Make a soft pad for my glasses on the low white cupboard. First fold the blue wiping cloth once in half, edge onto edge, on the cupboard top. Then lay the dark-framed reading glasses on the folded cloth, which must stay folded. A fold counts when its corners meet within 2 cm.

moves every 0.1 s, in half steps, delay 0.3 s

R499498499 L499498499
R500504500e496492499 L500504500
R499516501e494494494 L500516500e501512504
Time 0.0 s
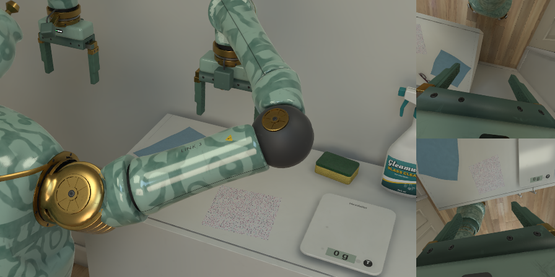C533 R511645494500600500591500459110e527613426 L426646539500600500409500541110e354602542

R500528503e497508497 L500530503e500524508
R500538503e499520499 L500538503e502534513
R500548503499498501500e499524499 L501548501499500501500e502542516
R501554501e499526501 L500550500e502546518
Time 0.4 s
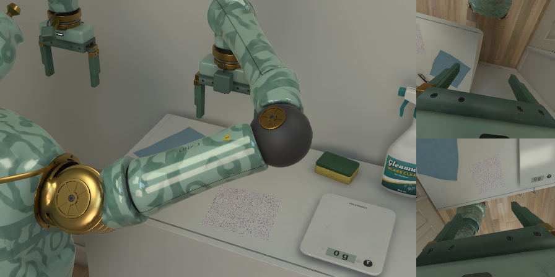C533 R511649494500600500591500458110e526613426 L426650539500600500409500541110e355605543

R503552506497500500500e502530507 L500542500e500542517
R504556510496500501500e507540518 L499542499e500542517
R506554514494500503500e509544523 L499538499e500540517
R507560515494500503500e512548525 L500540500e500542517
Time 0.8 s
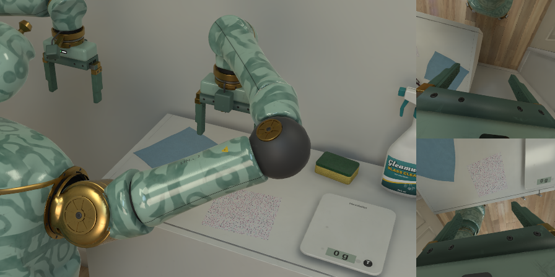C533 R512661495499600499591500459110e526619426 L426660540500600499409500541110e355614547

R506556514494500503500e510548524 L499538499e500540517
R506558514494500503500e512548525 L499538499e500542517
R507558513493500502500e510546524 L499536499e502540518
R506558511494500503500e510546524 L499538499e503540517
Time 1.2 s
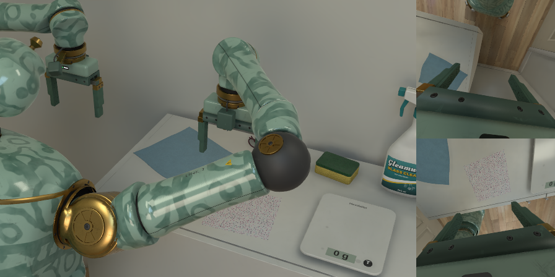C533 R513674499497600494591500459110e529629431 L426670540500600499409500541110e356623551

R504556513494500503500e510548524 L500536497e503538517
R506558514494500503500e512550525 L499536496e503540517
R506554511494500503500e510548524 L497532497e502538516
R503540508496500501500e509540517 L497522497501500499500e502532513
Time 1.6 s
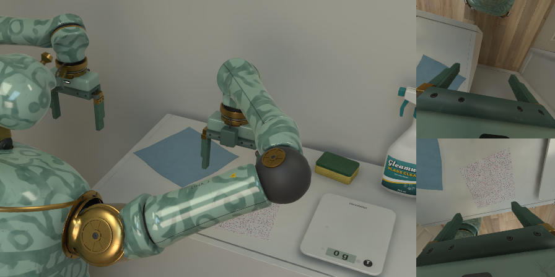C533 R515687502495599489591500459110e531640437 L426678540500600499409500541110e356632554

R500520503e503520508 L497508494
Re501508504
hold
hold
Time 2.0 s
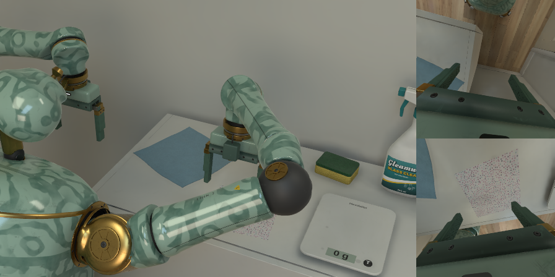C533 R516696504494599486591500459110e533648441 L426683539500600500409500541110e357639557

hold
R499500501500500500460 L501502501500498500460
R490502507501490501460 L511506506499490499460
R482506516503480500460e505512521 L521512512496480499460
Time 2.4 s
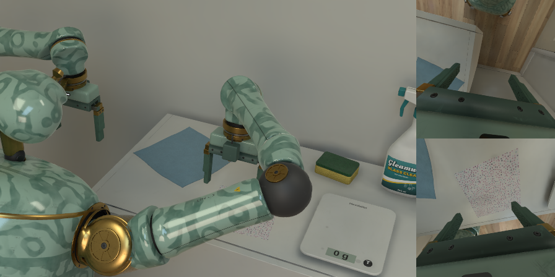C533 R516696504494599486591500459110e533649441 L426683539500600500409500541110e357639557

R476508522503474500460e507520527 L531516519494474500460
R472508523504468501462e506520531 L536520524494468500468
R471508524504466501500 L537520525496466499500
R469508526506468500500 L537520522494468497500
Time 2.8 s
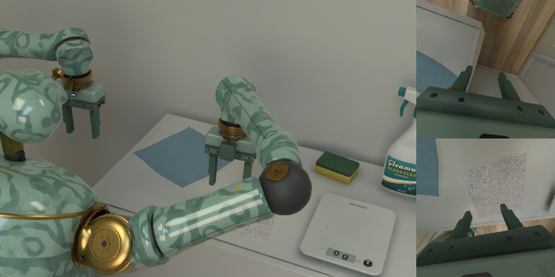C533 R512697507495599487596501471034e534651445 L430685542501600497404502529031e360641558

R469510526507468501500 L537520522494468497500
R469510526506466503500 L538520524493466499500
R471508527504466501500 L538518524493466499500
R472508526504468501500 L534518522496468499500
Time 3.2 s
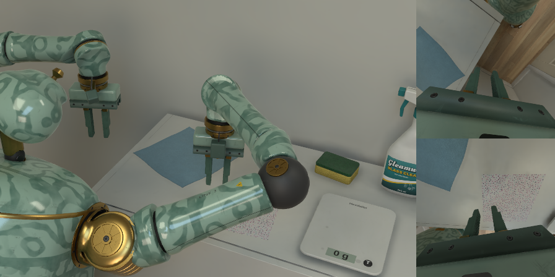C533 R506699513498599490600502497026e534652451 L439690548503600493400503503026e366645559

R473508522506468500500 L531518519496466499500
R476508519506468500500 L530516518494466497500
R479506519506466503500 L526516514494468497500
R478508520506466503500 L526518514496468499500
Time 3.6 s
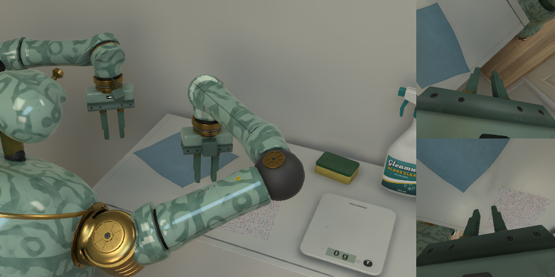C533 R500702519500600492597502522026e533653458 L447694553505599489403503477026e372650560

R475510520506468500500 L531528519496468499500
R471514524506468500500 L538538524493466499500
R468520527504470501500 L534540522494468497500
R468524527504472501500 L526538517496472499500
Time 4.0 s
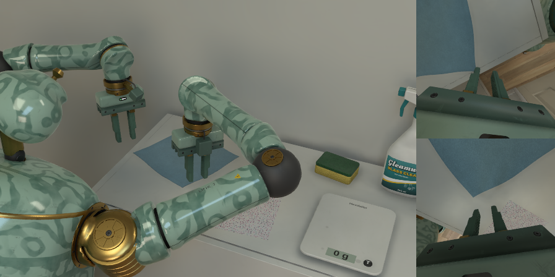C533 R495704524500600496588502547026e532656464 L453699557509599487412502453026e377655560

R475518520504478501500 L516528510496478499500
R485514510503484500500 L510520504499484499500
L506510500
hold
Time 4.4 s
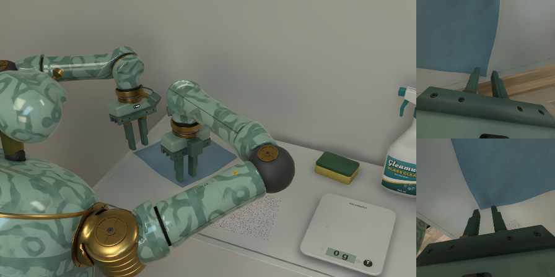C533 R488708530500600499577501564026e530659471 L459708561513598484424500435026e381661561

R500498500 L499498499
hold
hold
hold
hold
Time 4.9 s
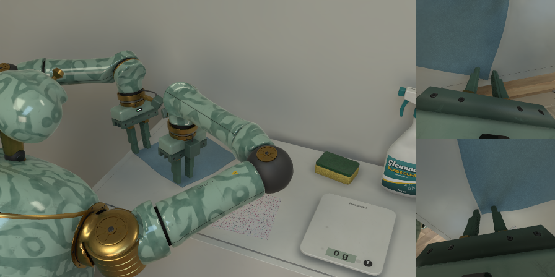C533 R488709530500600499575500567026e530660471 L460709561514598485426500433026e381662561

hold
R500498497 L499496499
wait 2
R499498499
hold
R499500499 L499500499
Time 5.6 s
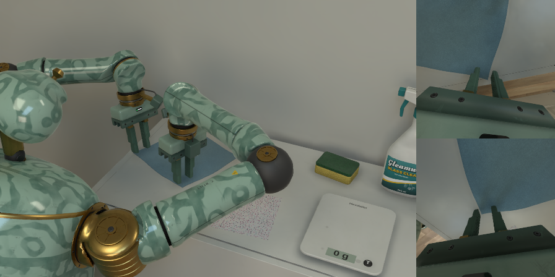C533 R488709530500600499575500567026e530660471 L460709561514598485426500433026e381662561

R496506499 L496506501
R493512499 L494514503
R494514497 L496516501
R497512497 L497512500
R499508499 L499508499
R499504499 L499506499
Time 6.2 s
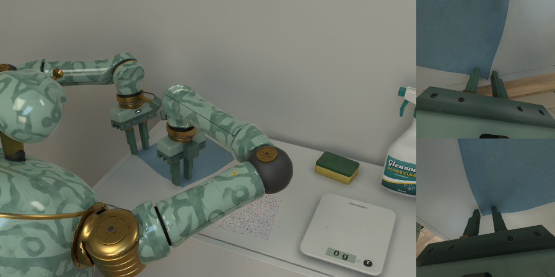C533 R487712530500600499575500567026e530661472 L459712562514598485426500433026e380663562

R499506499 L499506499
hold
hold
R500504500499498501473 L500506500497500500474
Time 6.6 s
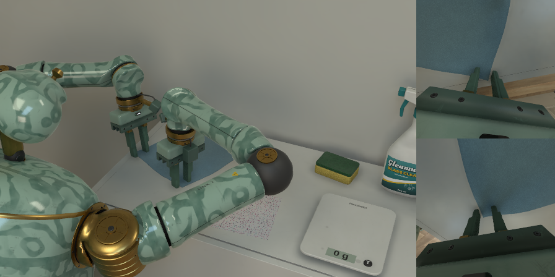C533 R487713530501600500575500567027e530662472 L459712562514598486426501433026e380664562

R501504501 L501504501
R503504503 L503504503
R506504503 L504506504
R506504503 L504504504
R506504503 L504504504
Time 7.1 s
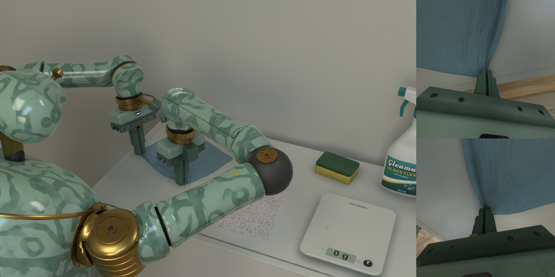C533 R487712530500600500574500567002e530662472 L459712562515598484426501433002e380664562

R506504503 L504504504
hold
hold
hold
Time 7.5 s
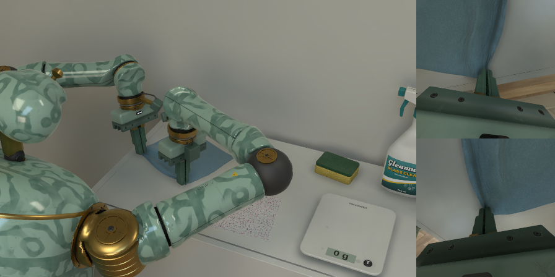C533 R488712531500600500574500567002e531662472 L460712563514598484426500433002e381664562

R500502497500500500500 L499502499501498501500
R500492492500496500500 L493492485501494501500
R498480482500490500500 L485478469501488501500
R497466475500486500500 L480464455501484501500
R498460470500482500500 L477458449499482501500
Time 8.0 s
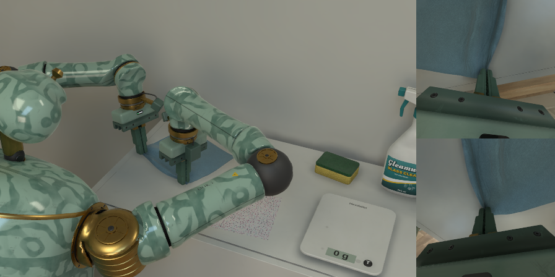C533 R488712531500600500574500568002e531662471 L460712562514598485427500432002e380664562

R498460467500480500500 L477460447499480501500
R498460467500480500500 L478462445499478501500
R498464467500480500500 L479464447500480500500
R498470470499482499500 L482470449500482500500
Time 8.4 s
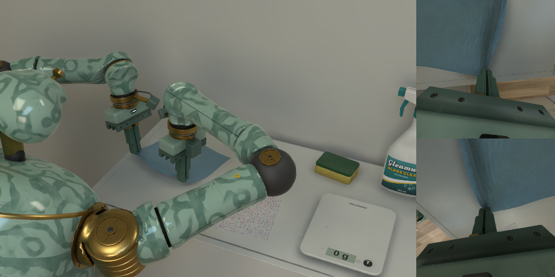C533 R488705525500600500565500576002e532659467 L456705553516598487436500423002e375659562

R498476476499484499500 L487478459499486501500
R500482483500488500500 L490484470499490501500
R501492490 L494492483
L497498494500498500500
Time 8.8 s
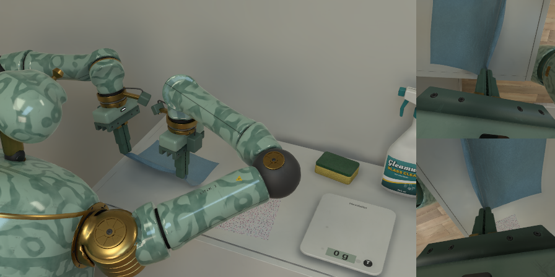C533 R487698519500600500554500584002e532656462 L452698541517598490448501415002e373655562

hold
R499498499
hold
hold
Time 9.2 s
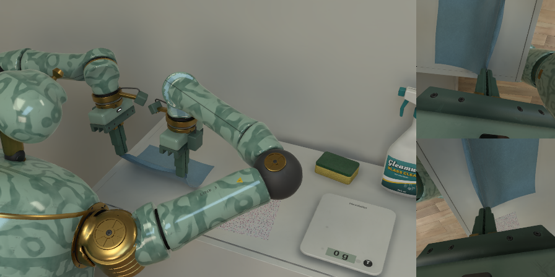C533 R487697517500600500550500586002e533656461 L451696538518598490451500413002e373655562

hold
R509498517 L509498517
R519498538 L517496537
R525500552 L525496552
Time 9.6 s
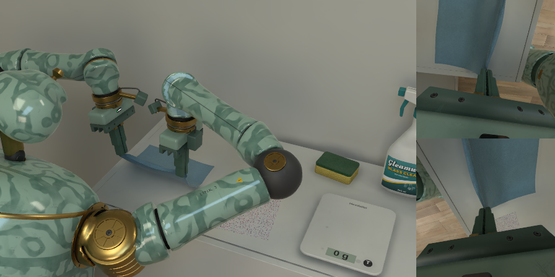C533 R487696517500600500550500586002e533655461 L451696539518598490451500413002e373655562

R528500558499500499500 L528498558501502499500
R530504560 L529504559
R530514558 L529512559
R529528551 L529526553
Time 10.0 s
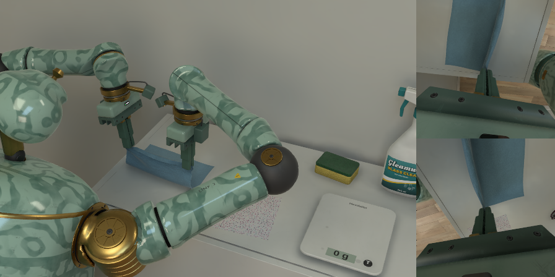C533 R492696527500600499550501586002e531656467 L456696549517598489450499413002e376655561

R526538545 L526538545
R522544538 L523544536
R516544529 L516544529500500500500
R513534521 L513536521
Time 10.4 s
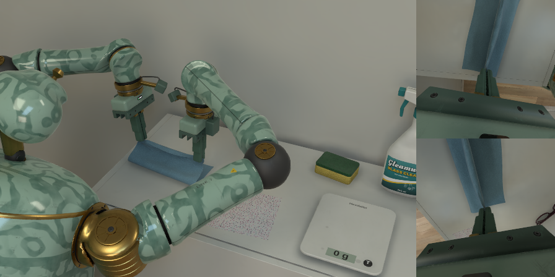C533 R499702539500600499551501586002e529661475 L462702561517598489450500414002e381658560

R509526514 L509526514
R504514507 L504512507501500499500
hold
hold
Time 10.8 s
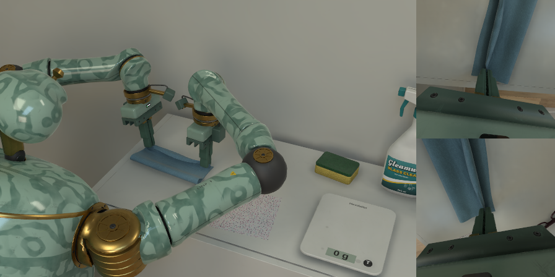C533 R502710545500600499551501586002e529666478 L465710566517598489450499414002e385663559

hold
R499500499500500500520 L499500499500500500520
hold
hold
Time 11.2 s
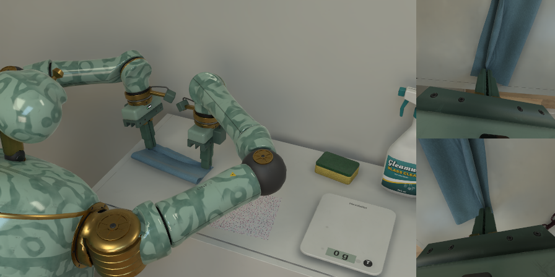C533 R502711545500600500550500586002e529667478 L466710566518598490449500414002e385663559

hold
R500498500 L500498500
R506498508503500497500 L504498507504500499500
R512498517508500494500 L510500515507500496500
R514498522511500494500 L514500522510500493500
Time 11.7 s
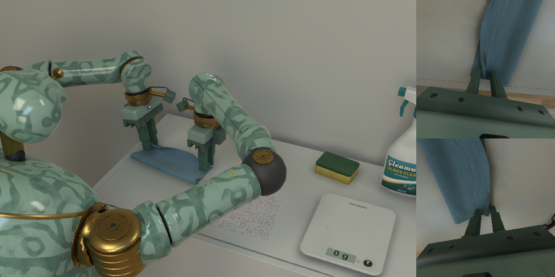C533 R502711545500600500550500586022e529667478 L465710567518598490449500414022e385663560

R514496525513500493500 L516498527513500493500
R514496525513500493500 L514496525513500493500
R512498520511500494500 L512498520510500493500
R506504511 L507504510
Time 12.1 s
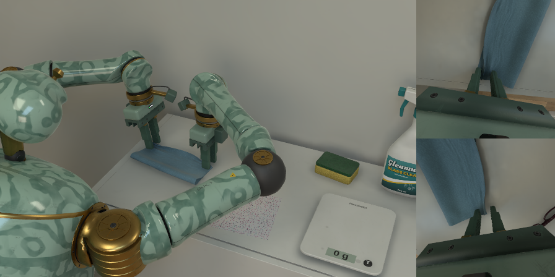C533 R505711549504600506550493586022e528668479 L468711571521598495449507414022e386664559

R503508503 L503508503
hold
R499502499 L499500499
hold
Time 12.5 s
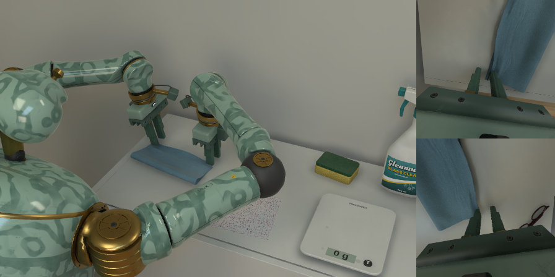C533 R507711553507599511550487586022e528670479 L470711574525597501450513415022e386664559

hold
R503472500500500500518 L500480500
R507442501 L497458500
R520434505500508500500 L489440497
R535448509500518503500 L479436496
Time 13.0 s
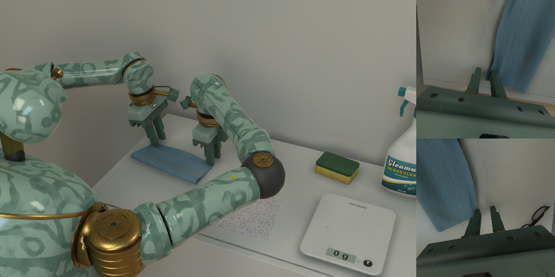C533 R507711553507599511550487586025e528669479 L470711574525597501450513415022e386664559

R541470512500526506500 L465446493501500501500
R543484511502532507500 L452454489
R545492514502536507500 L442464488
R553498515502536507500 L436472488
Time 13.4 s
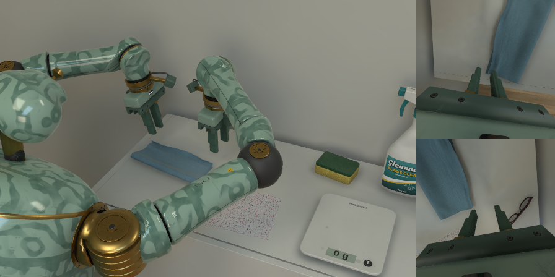C533 R512699555506599511558488581040e526663480 L467699574525597501450514415022e382656559

R553502515502536507500 L435476490
R548502514502536507500 L436478488
R543504514503536506500 L433478485
R538510512503534506500 L435478487
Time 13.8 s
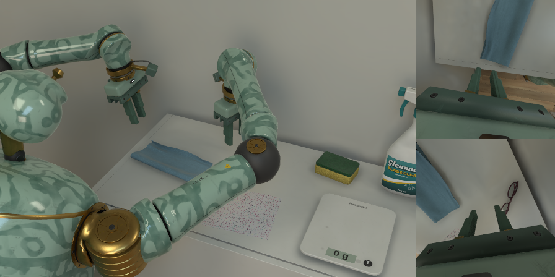C533 R523698558503599511578491562040e525662482 L454692572525597502450514415022e368652562

R538522509502532507500 L439480488
R538534509500528508500 L446482489
R527534507500524506500 L455484492
R514524503500518503500 L467490493
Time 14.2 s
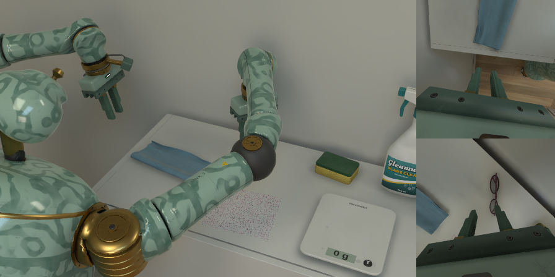C533 R533699561500599511592496539040e523664485 L440687569525597502450514415022e355650563

R506512500 L483494495
R501502499500502500500
R499498499
hold
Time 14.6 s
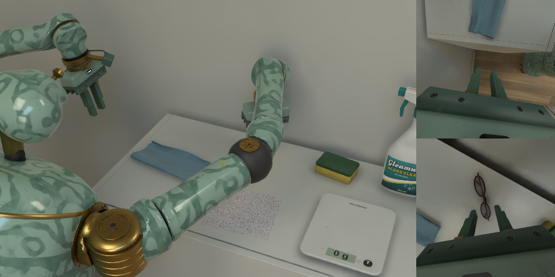C533 R538706563497599511597500524040e523667487 L431684567525597501450514415022e348649563

hold
hold
R494510500
R490520502503498500500 L499498499
R494524500
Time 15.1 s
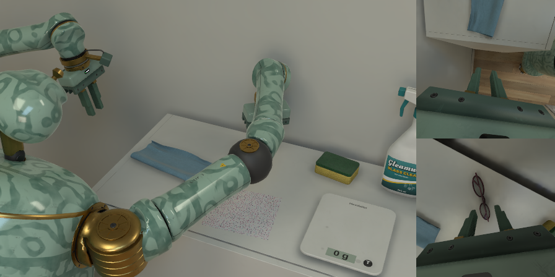C533 R538706563497599511597500523040e523667487 L431684567525597501450514415022e348649563

R499522499
R499516499
R499510499
hold
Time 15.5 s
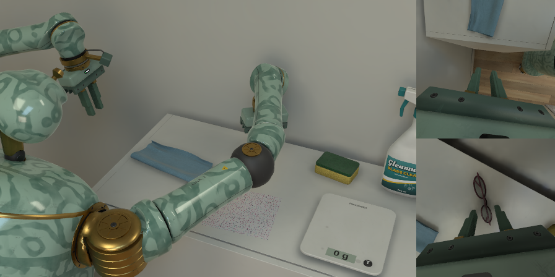C533 R537711563497599512597500524040e524669486 L431684567525597501450514415022e348649563

hold
R499508499499500501482
R499504499
hold
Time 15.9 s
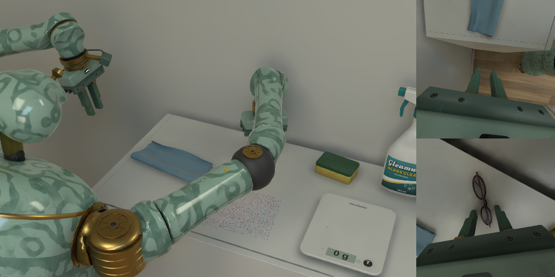C533 R537712563497599513597500524040e524670486 L431684567525597501450514415022e348649563

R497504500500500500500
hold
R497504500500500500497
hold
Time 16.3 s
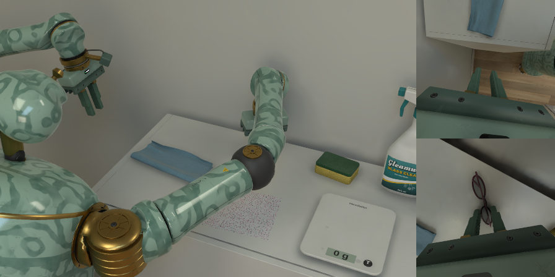C533 R537712563497599512597500524024e524670486 L431684567525597501450514415022e348649563

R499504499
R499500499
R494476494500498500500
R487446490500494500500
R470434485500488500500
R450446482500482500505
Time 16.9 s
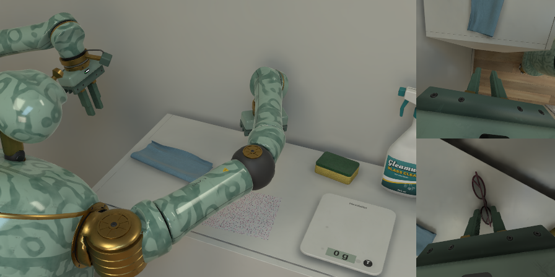C533 R536710563497599512597500525024e524669486 L431684568525597501450514415022e348649563

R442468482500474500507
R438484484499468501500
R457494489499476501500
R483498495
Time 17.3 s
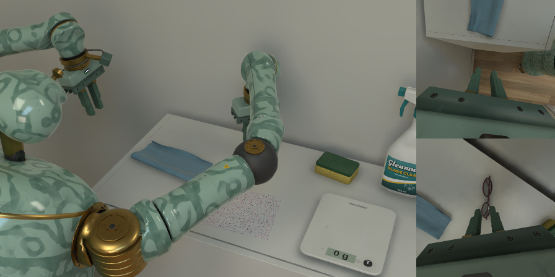C533 R527699559496599512593499538022e525664482 L431684567525597501450514415022e348649563

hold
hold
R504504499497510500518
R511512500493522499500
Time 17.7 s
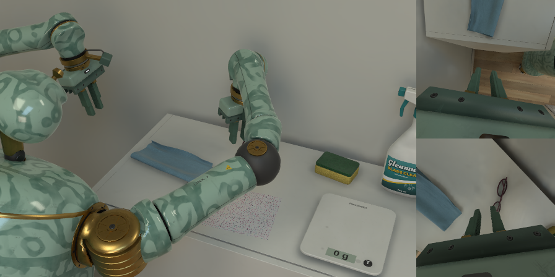C533 R522699558495599511588500547022e526664481 L431684567525597501450514415022e348649563

R516516501491530497500
R518518501491534497500
R517518500491534497500
R514516500491530497500
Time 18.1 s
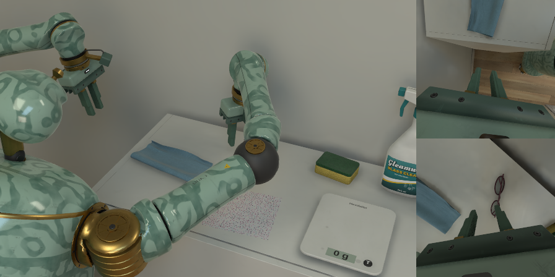C533 R524701558497600507594501534040e525663483 L431684568525597501450514415022e348649563

R511512500491524497500
R510508498494518497500
hold
R501500499500502500500
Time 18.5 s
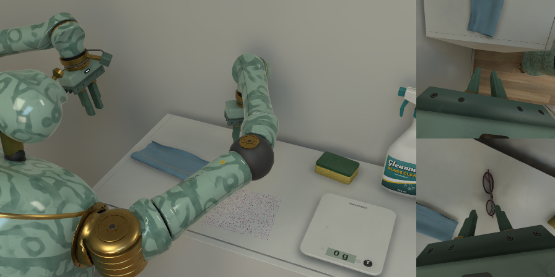C533 R527705559499600501599501512040e522663487 L431684567525597501450514415022e348649563

hold
hold
hold
R507510498499504499500
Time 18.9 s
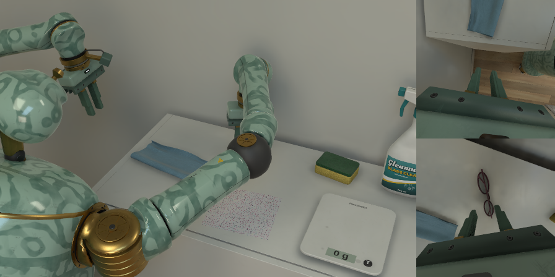C533 R528705559500600500600500508040e522663487 L431684568525597501450514415022e348649563

R513522498499506499500
R508526500500504500500
R501524499
R499518499
R499512499
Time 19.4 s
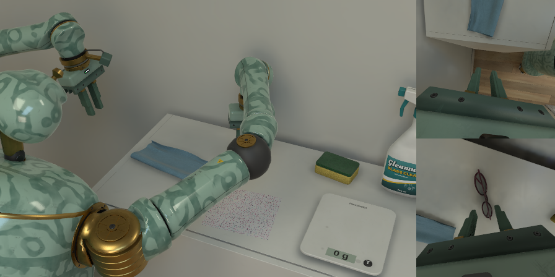C533 R530709559500600499600500505040e522665487 L431684568525597501450514415022e348649563

hold
hold
R500504497500500500482
R500502497
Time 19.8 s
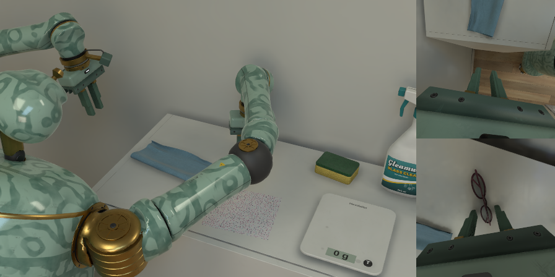C533 R530712559500600500600500505040e523667487 L431684567525597501450514415022e348649563

hold
R500502500
hold
R500502500499500499497
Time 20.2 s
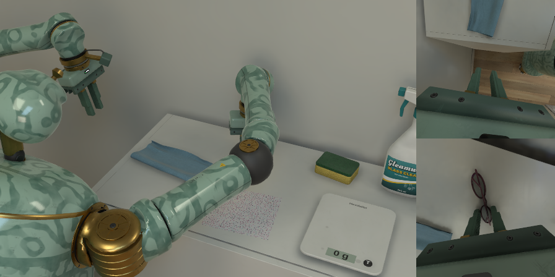C533 R530712559500600500600500505024e523667487 L431684567525597501450514415022e348649563

hold
R500502500500500500500
hold
hold
R499472499500496500500
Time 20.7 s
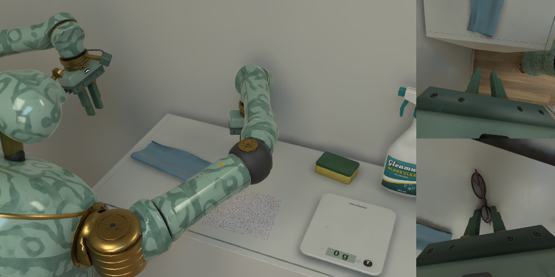C533 R530712559500600500600500505024e523667487 L431684567525597501450514415022e348649563

R491444497500492500500
R474436495501486499500
R459448491500480500500
R456466491500472500500
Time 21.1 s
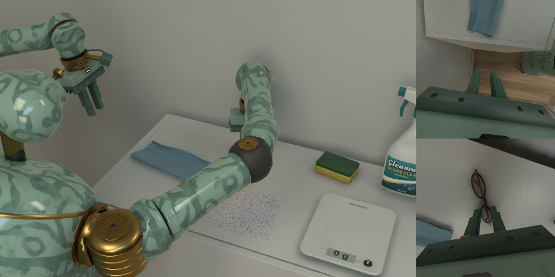C533 R529706559500600500600500508024e522664487 L431684568525597501450514415022e348649563

R459482491500468500500
R452492489500466500500
R443496487500464500500
R438496487500466500500
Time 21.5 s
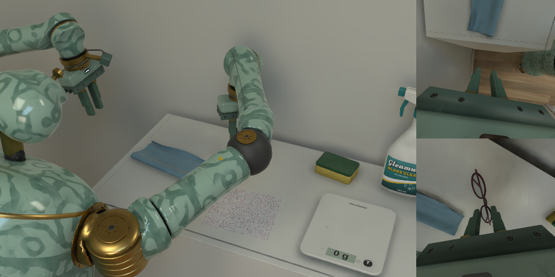C533 R520699557501600500596499528024e522660485 L431684568525597501450514415022e348649563

R438496487499466501500
R435496487500466503500
R438498487501466501500
R443500487500464500500
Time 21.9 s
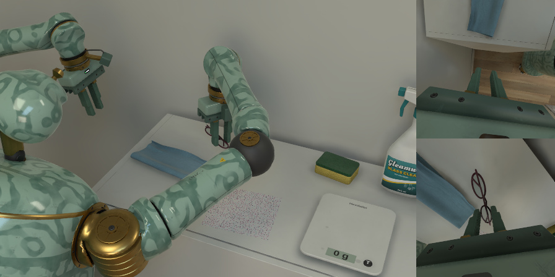C533 R507698554501600500585499552024e523660485 L431684567525597501450514415022e348649563

R449502489500466500500
R456508491500468500500
R460520489499472501500
R466540492499480501500
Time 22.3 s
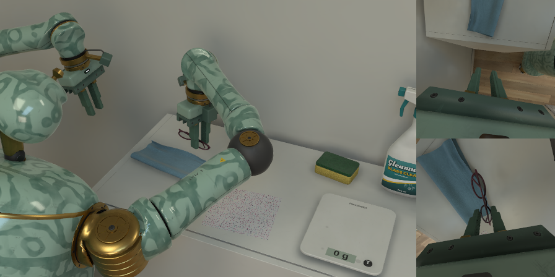C533 R495699551501600500568499573024e522661486 L431684568525597501450514415022e348649563

R473554493501486501500
R484548496501492501500
R496532499500496500500
R499516499500498500500
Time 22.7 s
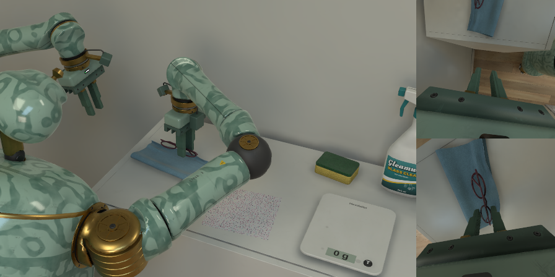C533 R487707550500600500555500583024e522666487 L431684568525597501450514415022e348649563

hold
hold
hold
R501498499500500500512
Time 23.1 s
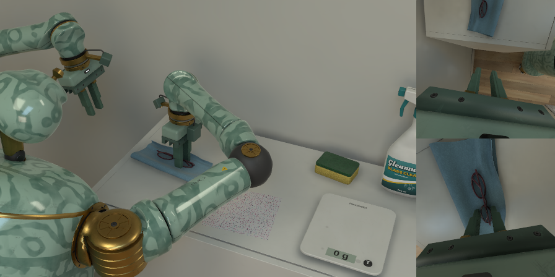C533 R487712550500600500553500585024e523669487 L431684567525597501450514415022e348649563

hold
hold
R499498499
R499494499
R500470497
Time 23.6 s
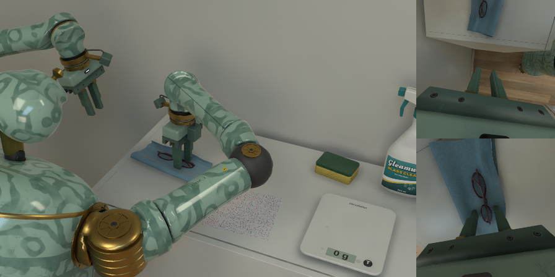C533 R487712550500600500553500585036e523669487 L431684567525597501450514415022e348649563

R503442494
R511426477
R524426459
R536440440
R541456429
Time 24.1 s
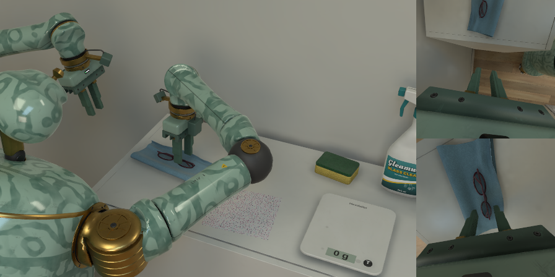C533 R487703549500600500553500585036e523663485 L431684568525597501450514415022e348649563

R546464422
R547468420499500499500
R543472424
R539476432e516486429
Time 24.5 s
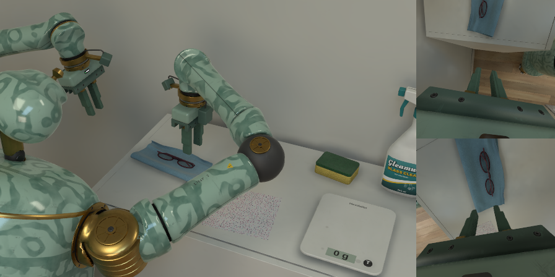C533 R496691535500600501553499585036e530656470 L431684568525597501450514415022e348649563

R532482444e505470435
R522486460e496462443
R511490477e495476470
hold
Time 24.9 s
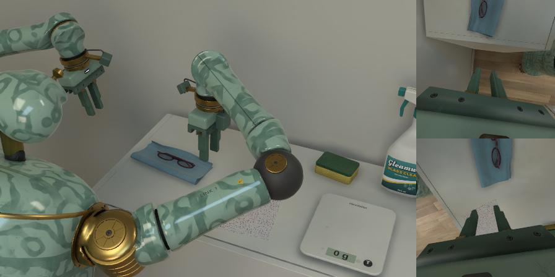C533 R505686520500600501553499585036e533653454 L431684567525597501450514415022e348649563

hold
hold
hold
hold
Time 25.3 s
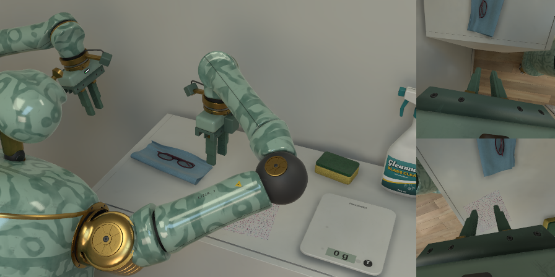C533 R507684516500600500553500585036e533650450 L431684568525597501450514415022e348649563

hold
hold
hold
hold
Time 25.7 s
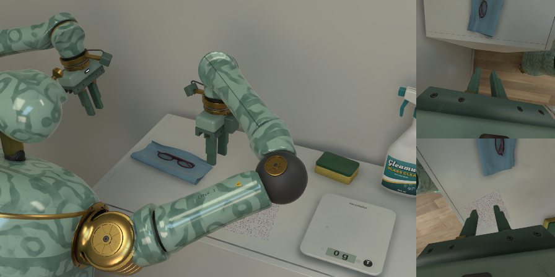C533 R507684516500600500554500584036e533650451 L431684567525597501450514415022e348649563

hold
hold
hold
hold
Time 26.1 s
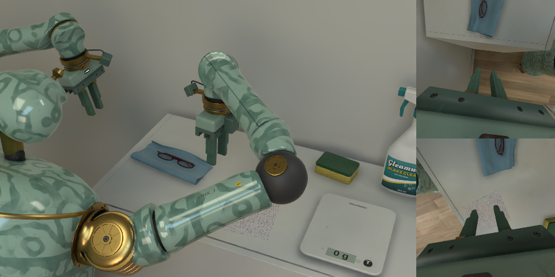C533 R507684516500600500554500584036e533650451 L431684567525597501450514415022e348649563

done
